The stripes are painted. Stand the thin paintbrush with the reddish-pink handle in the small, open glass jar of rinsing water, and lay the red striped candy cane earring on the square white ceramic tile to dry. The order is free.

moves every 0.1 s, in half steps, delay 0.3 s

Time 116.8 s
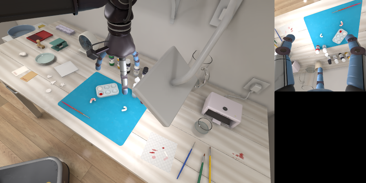C551 R491583337500600500475500597142t500418647i571541647m429541647e469521324

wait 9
R500500500500502500500
R493500501501512498500t500506500i495497500m505497500
R485500504503524497500t500512500i490494500m510494500
R475500509507542494500t500511500i490494500m510494500
R468498513509554493500t500509499i491495499m509495499
R463498515511562494500t500506500i491495500m509495500
R461498514513564495500t500505500i490495500m510495500
R462498512513564495500t500506500i490494500m510494500
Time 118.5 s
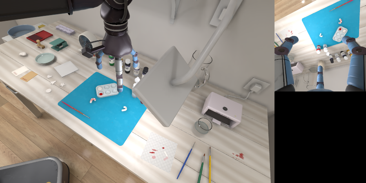C551 R489583338502600502489499599126t500429647i561535647m438535647e466521324

R462496512515564496500t500507500i490494500m510494500
R463496510516564498500t500508500i490494500m510494500
R463496510516564498500t500508500i490494499m510494499
R463496510518564499500t500508500i490494495m510494495
R463494510518564499500t500508500i490494490m510494490
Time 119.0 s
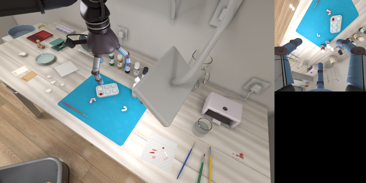C551 R480582341510599509538488592097t500439647i547527647m453527647e453521322

R463494510519564502500t500508500i489494487m511494487
R464494508521562502500t500511496i490494491m510494491
R461494509521562502500t500512491i490494495m510494495
R462492508523562503500t500512489i491495499m509495499
R462492508522562505500t500512490i495497499m505497499
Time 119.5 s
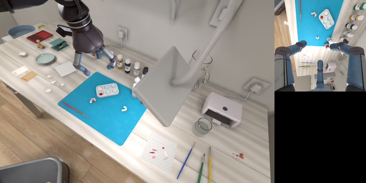C551 R472581344517597516578477558063t500452647i531518637m469518637e441521320

R463492506524562506500t500510494i495497500m505497500
R464492508525560507500t500507497i496498500m504498500
R463490506525560507500t500505499
R463490506527560507500t500505500
R463490506527560507500t500505500
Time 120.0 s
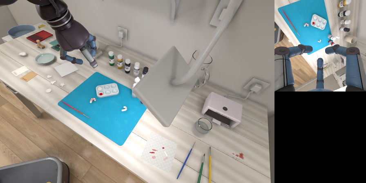C551 R463580346524594522596474508033t500471633i520511633m480511633e429521317

R463490506528558510500t500502499i498499499m502499499
R463490504528558510500t500502499i497498498m503498498
R468490504528552510500t500501500i500500499m500500499
R471490503525546508500t500502500i498499499m502499499
R478492501520536509500t500502501i502501501m498501501
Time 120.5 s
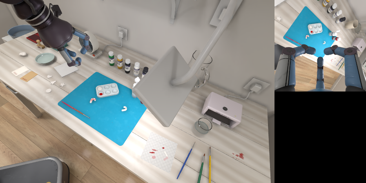C551 R455577348531591529589483458023t500478632i516509633m484509633e417521313

R485494500515526506500
R491496501509516504500
hold
R497498501
hold
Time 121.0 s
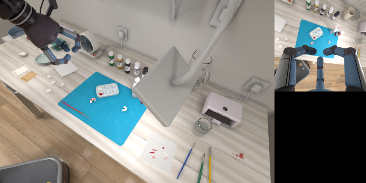C551 R448575349536587534570499428021t500481633i516509632m484509632e408522310

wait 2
R500502500
R500508500e502508501
R500520500e502518501
R500532500e500532500
R500542500e502542501
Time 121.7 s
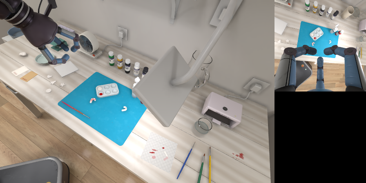C551 R448575349536587534567501426022t500481633i516509632m484509632e407522310

R501552498e504548502
R501562498e507550505
R500564500e507552505
R500564500e505552504
R500560500e503552503
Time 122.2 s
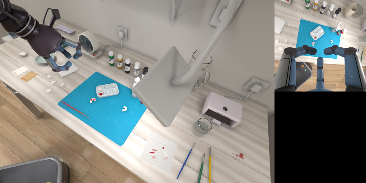C551 R448584349536587534567501426022t500481633i516509632m484509632e407529310

R500562500e504552502
R500560500e502552501
R500560500e502552501
R500560500e502552501
R500560500e502552501
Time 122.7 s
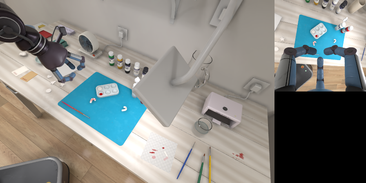C551 R448597349535587533567501426022t500481633i516509632m484509632e408542311

R500562500e504552502
R500562500e502552501
R500560500e502552501
R500560500e502552501
R500560500e502552501
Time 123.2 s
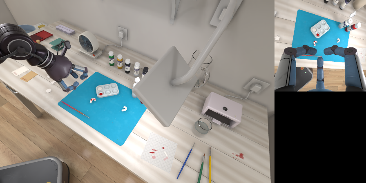C551 R448609349535587533567501426022t500481633i516509632m484509632e408554311

R500560500e502552501
R500562500e502552501
R500560500e502552501
R500556500e500552500
R500550500e497552497
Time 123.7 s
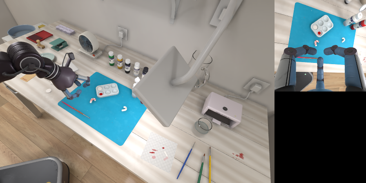C551 R448622349535587533567501426022t500481633i516509632m484509632e408567311

R500538500e497542497
R500524500e499526497
hold
hold
hold
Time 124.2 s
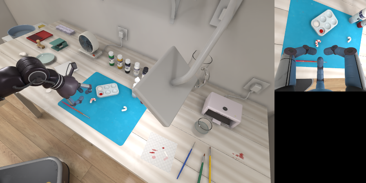C551 R448633349536587534567501426022t500481633i516509632m484509632e407579310

R504510502492502508500
R507522505484502517500
R511534511474502530500
R514536513466502540500
R514530513463502541500
R512520512465502535500
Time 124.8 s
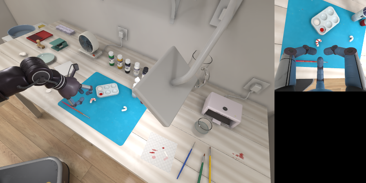C551 R448635349533589530567501425022t500481633i516509632m484509632e410580313

R509510508473500528500
R507504505481500520500
R505502504488500512500
R501500503495500507500
R500500500498500504500
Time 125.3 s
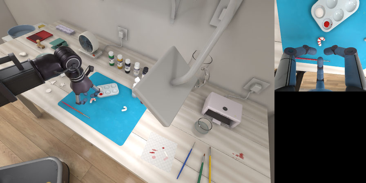C551 R450641351506600505566500424022t500481633i516509632m484509632e428580330

hold
hold
hold
R502504501
R502518501e499518502
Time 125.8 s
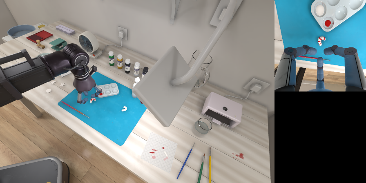C551 R450641351499600500566501424022t500481633i516509632m484509632e433580334

R500536500e499536502
R500552500e497548501
R500556500e499552502
R500552500e499552502
R500538500e499538502
hold
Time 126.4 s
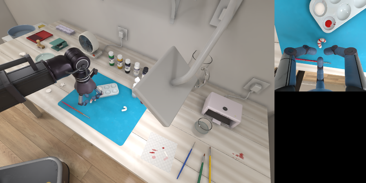C551 R451647351499600500566501424022t500481633i516509632m484509632e433585334

hold
hold
Rt500504500i497498500m503498500
R500500500t500505500i496498500m504498500
Rt500505500i496498500m504498500
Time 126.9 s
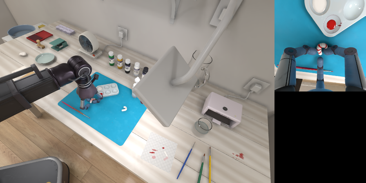C551 R451654351499600500566501424022t500481633i516509632m484509632e433593334

Rt500505500i496498500m504498500
Rt500504500i496498500m504498500
Rt500499500i500499500m504497500
Ri501500500m504497500
Rm504497500
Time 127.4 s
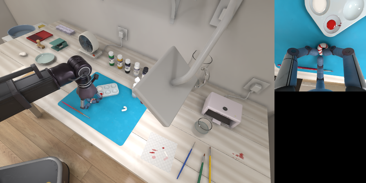C551 R451654351499600500566501424012t500487633i512508633m488507632e433593334

Rm504498500
Rt500502499i498499499m501500499
Ri497498498m502499498
Rt500503499m501500498
Ri497498498
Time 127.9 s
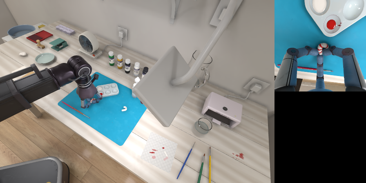C551 R451654351499600500566501424008t500486633i513508633m493504633e433593334

Rt500502499
hold
Ri498498499m501499500
hold
hold
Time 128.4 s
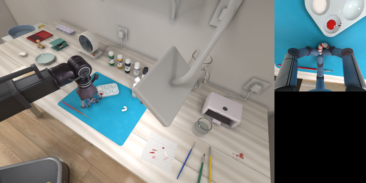C551 R451654351499600500566501424005t500488632i511507632m494503631e433593334

R500498500
R500486500e499488502
R500470500e499470502
R500456500e500458500
R500456500e500456500
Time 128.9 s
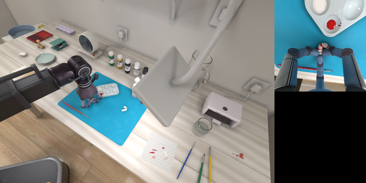C551 R451654351499600500566501424005t500488632i511507632m494503632e433593334

R500468500e500468500
hold
hold
hold
hold
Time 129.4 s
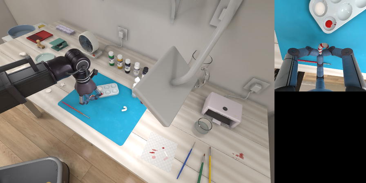C551 R451646351499600500566501424005t500488632i511507632m494503632e433585334

hold
R493500512508496492500
R485498526516490483500
R470490544528484471500
R461480560536478461500
R450470572542474457500
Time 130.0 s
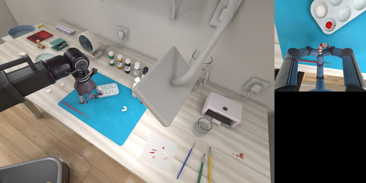C551 R450646353502600503567501425005t500488632i511507632m494503632e432584334

R444460580541470459500
R437456586537468466500
R430460592528466471500
R422476595514464482500
R420496596499464491500
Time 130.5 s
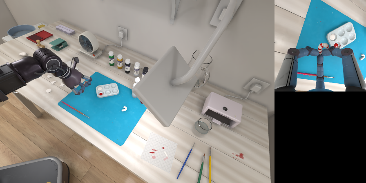C551 R440640369528590534580498440005t500488632i511507632m494503632e410584329

R418520595481464505500
R418534591467466512500
R421542584455468518500
R425540574447470521500
R432530562447474521500
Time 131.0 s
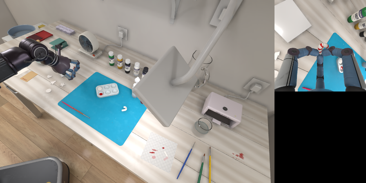C551 R422638391524587543593492465005t500488632i511507632m494503632e396584340

R443520552453478519500
R456510538465484515500
R469504526476488511500
R480500515484494506500
hold
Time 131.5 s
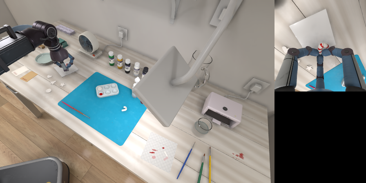C551 R406645406504599509599497488005t500488632i511507632m494503632e394584374

R497500503497500503500
R500500500499500502500
hold
hold
R500500500
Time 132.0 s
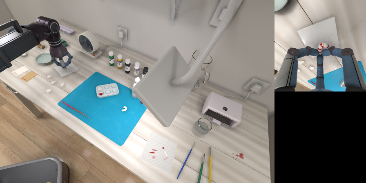C551 R402646409499600500600501492005t500488632i511507632m494503632e394584385

R500510500m501501500e498510499
R500524500e498526499
R500538500e500538500
R500540500e500540500
R500528500e500528500
hold
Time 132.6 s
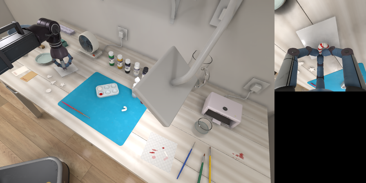C551 R402648409499600500600501492005t500488632i511507632m494504632e394586385

hold
hold
hold
Ri498499499m500499500
Rt500501500i499500500m500499500
Rt500499500i501500500m499500500
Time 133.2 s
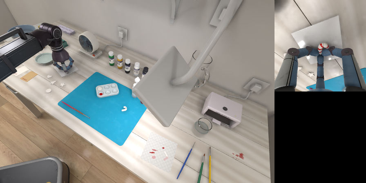C551 R402653409499600500600501492005t500488632i511507632m494504632e394591385

Rt500498500i502500500m499501500
Rt500497500i502501500m498502500
Rt500497500i503501500m497502500
Rt500494500i505503500m492505500
Rt500494500i506503500m490506500
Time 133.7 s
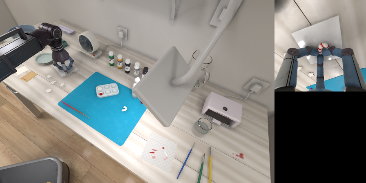C551 R402653409499600500600501492007t500487632i512507633m494504632e394591385

Ri504502500m491505501
hold
hold
hold
hold
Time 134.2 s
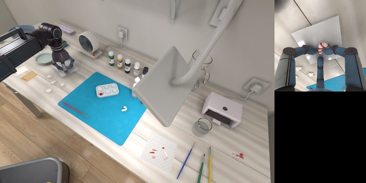C551 R402653409499600500600501492023t500479633i518510633m484510632e394591385

hold
R500498500
R500488500e500488500
R500472500e500472500
R500458500e500458500
R500456500e500458500
R500468500e500468500
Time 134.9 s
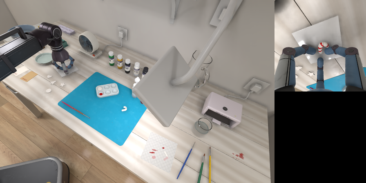C551 R402652409499600500600501492026t500479632i518511633m482511633e394591385

hold
hold
hold
hold
hold
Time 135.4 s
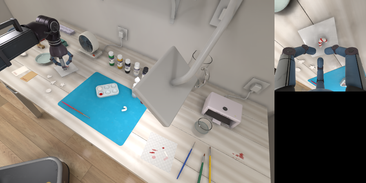C551 R402645409499600500600501492026t500479632i518511633m482511633e394583385

R509500484511498494500
R521496466524498489500
R533488438543498481500
R543476420553498477500
R546464402556498470500
R549454390553498468500
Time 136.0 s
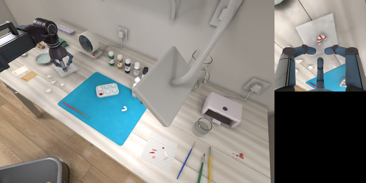C551 R405645405504599509600497493026t500479632i518511633m482511633e393583379

R550458384537498470500
R549472382518498477500
R546502383493498491500
R541526383472498503500
R536540385457498514500
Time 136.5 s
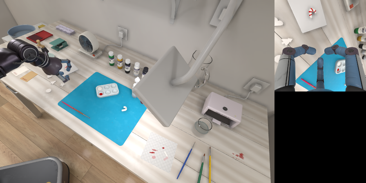C551 R416636382524586546597478490026t500479632i518511633m482511633e389583336

R530540389450498520500
R521534405451498527500
R514524426455498529500
R509514449463498525500
R506506466472500519500
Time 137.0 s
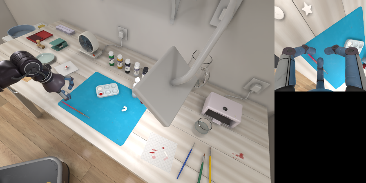C551 R424642355517596523598483497026t500479632i518511633m482511633e397583321

R504502480484500513500
R502500490491500507500
R502500496
hold
R500500500
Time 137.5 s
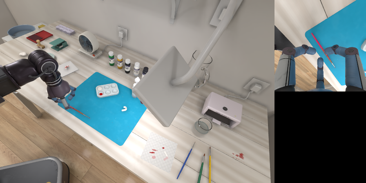C551 R426645344501600501600499501026t500479632i518511633m482511633e408583324

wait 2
R500504500
R500518500e500518500
R500536500e500536500
R500548500e500548500
R500546500e500546500
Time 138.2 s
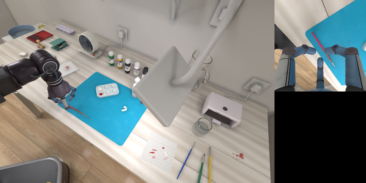C551 R426645344500600500600500501026t500479632i518511633m482511633e409583325

R500532500e500532500
hold
hold
hold
R500500500
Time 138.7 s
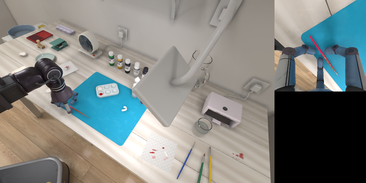C551 R425654344500600500600500501026t500479632i518511633m482511633e409592325

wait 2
Rt500505500i496498500m504497500
hold
Rt500505500i496497500m505497500
Rt500504500i496497500m505497500
Rt500504500i496497500m505498500
Rt500504500i495498500m505497500
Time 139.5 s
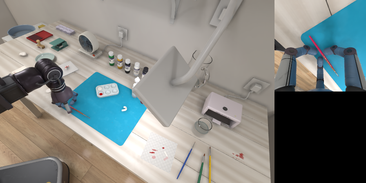C551 R425654344500600500600500501018t500483632i515509633m485509633e409593325

Rt500504500i495498500m505497500
Rt500504500i495498500m505497500
Rt500505500i500500499m505497500
Rt500505499m505498499
Rt500506499
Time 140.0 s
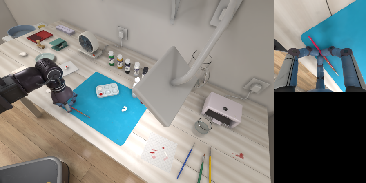C551 R425654344500600500600500501006t500488633i510506633m491505633e409593325

Rt500501499i497498499m503499498
Rt500503498i494496497m506498496
Rt500503497i493496496m506497495
hold
hold
hold
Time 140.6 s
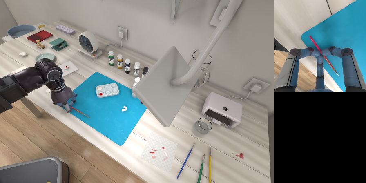C551 R425654344500600500600500501003t500491633i511506633m493503633e409593325

hold
hold
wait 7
R502498501
R502486501e500486500
R500474500i495497497m505498496e500474500
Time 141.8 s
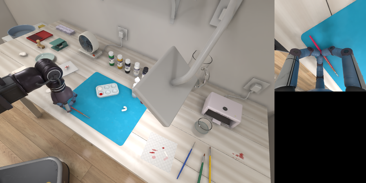C551 R425654344500600500600500501003t500491633i511506633m493503633e409593325

R500468500t500503498i496498498m505498497e500468500
R500478500e500478500
R500490500
hold
hold
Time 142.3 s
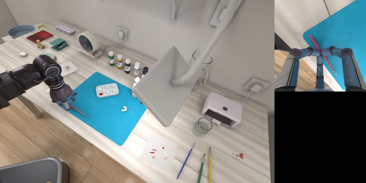C551 R426650344500600500600500501003t500491633i511506633m493503633e409589325

R500500500
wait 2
R502500501493496495500
R502498501486490487500
R510494502474478480500
R520486504461468475500
R539476506453462473500
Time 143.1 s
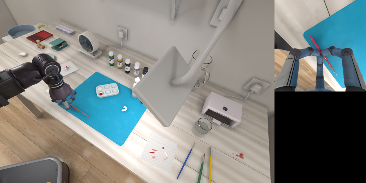C551 R426649344502600498600498502003t500491633i511506633m493503633e409588325

R553466508449460476500
R569458506448460480500
R583452505445458485500
R596448504445458492500
R606444502442460497500i495497497m506498496
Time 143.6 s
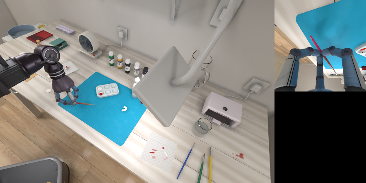C551 R434644344525592469594485532003t500491633i511506633m493503633e405588340

R615442501443462502500
R619442501446464505500t500504497i494497496
R622444500447466508500
R623444498447470512500
R624446494448472515500
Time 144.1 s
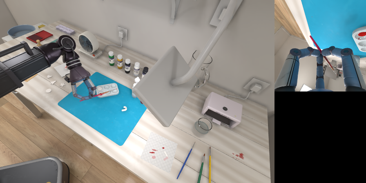C551 R458631344542571443577504563003t500491633i511506633m493503633e416588356

R626448495449474517500
R627452493453476519500
R627454493452476521500
R628454492453478523500
R627456489452480525500
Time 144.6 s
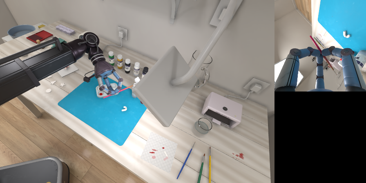C551 R488618342550550429558541570003t500491633i511507633m493503633e438588366

R629458488453482528500
R630460486455484529500
R631462484456484531500
R631464480455486533500
R629466479455486535500
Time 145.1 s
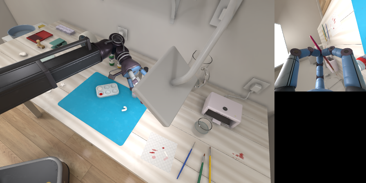C551 R518608339554533422535575556003t500491633i511507633m493503633e464588369

R630468475456488536500
R629472473456488538500
R629474468456490542500
R629476464454490546500
R627478457455490548500
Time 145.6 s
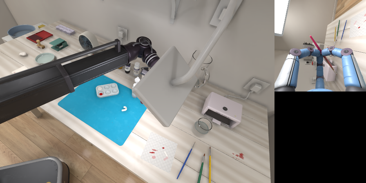C551 R549600334555520419506596528003t500491633i511507633m493503633e492588369

R615484456458490547500
R600486456464492543500
R575492462472494536500
R552494470477494527500t500502498i496497497m505498496
R530496480486496518500
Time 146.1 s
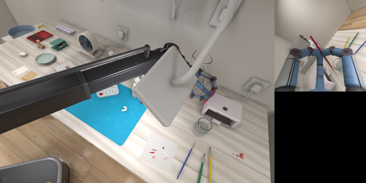C551 R578595325555512417468595493003t500491633i511507633m493503633e520588363

R515498489m505499497
R506500496498500504500
hold
hold
R505516493507500505500
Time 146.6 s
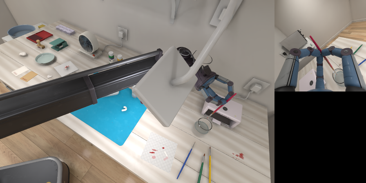C551 R587594319556510418453586479003t500491633i511506633m493502633e531588357

R509534489513498510500
R516552478522498514500
R518562473525500517500
R522566470529500519500
R521564472527500518500
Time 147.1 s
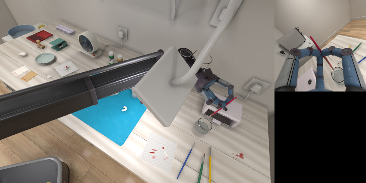C551 R588598318555517418450585483003t500491633i511506633m493502633e532588356

R517554475523500517500
R512540481519500512500
R507524490
hold
R501502498
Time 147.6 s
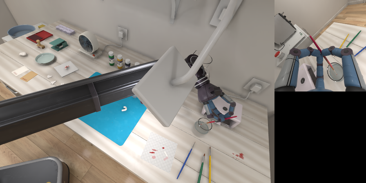C551 R593613311551540424439579500003t500491633i511506633m493502633e538588347

hold
hold
R500504500
R500518500e500518500
R500534500e500534500
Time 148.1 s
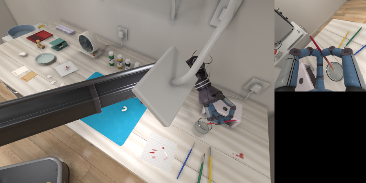C551 R593615311551544426437578503003t500491633i511506633m493502633e540588345

R500546500e500544500
R500542500e500542500
R500528500e500528500
hold
hold
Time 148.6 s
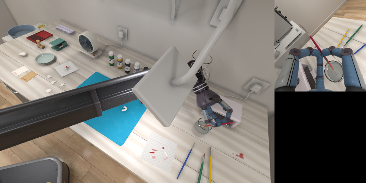C551 R593621311551544426437578503003t500491633i511506633m493502633e540593345

R500500500
hold
hold
Rm504499497
Rt500496500i501501499m498503499
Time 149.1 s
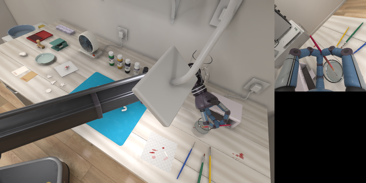C551 R593623311551544426437578503003t500491633i511506633m493502633e540597345

Rt500486500i510506500m487509500
Rt500482500i515509500m481512500
Rt500484500m483510500
Rm490506500
Rt500496500
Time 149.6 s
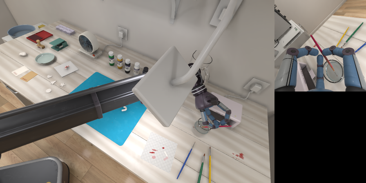C551 R593623311551544426437578503017t500482633i516509632m487507633e540597345

hold
hold
hold
R499498502
R494492508496500498500
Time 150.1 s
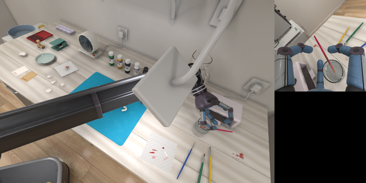C551 R593623311551544426437578503044t500470632i526515633m474515633e540597345

R485482520492500494500
R472468540486500492500
R460458559481500488500
R452456571481500488500
R450458572483500488500
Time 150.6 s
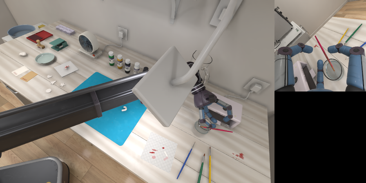C551 R592621313551540424439579500044t500470632i526515633m474515633e538597347

R455464565485500489500
R460470557489500491500
R472480540492500494500
R481486529495500496500
R491492516
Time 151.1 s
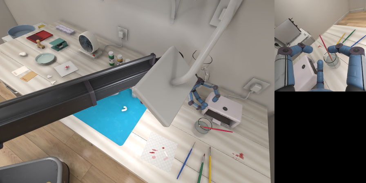C551 R581612328555524420446584489044t500470632i526515633m474515633e527597363

hold
hold
hold
hold
hold
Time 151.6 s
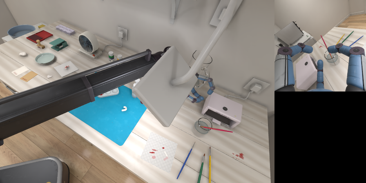C551 R578609333555520419449585486044t500470632i526515633m474515633e523597369

hold
hold
hold
hold
hold
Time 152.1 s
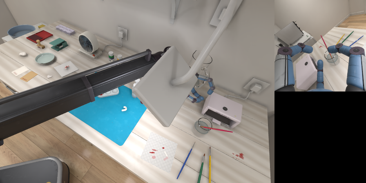C551 R578609333555520419448585486044t500470632i526515633m474515633e523597369

hold
hold
hold
hold
hold
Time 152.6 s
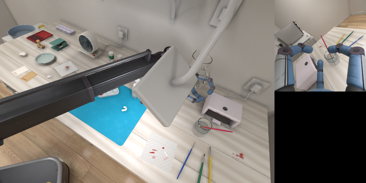C551 R578609333555520419448585486044t500470632i526515633m474515633e523597369

done
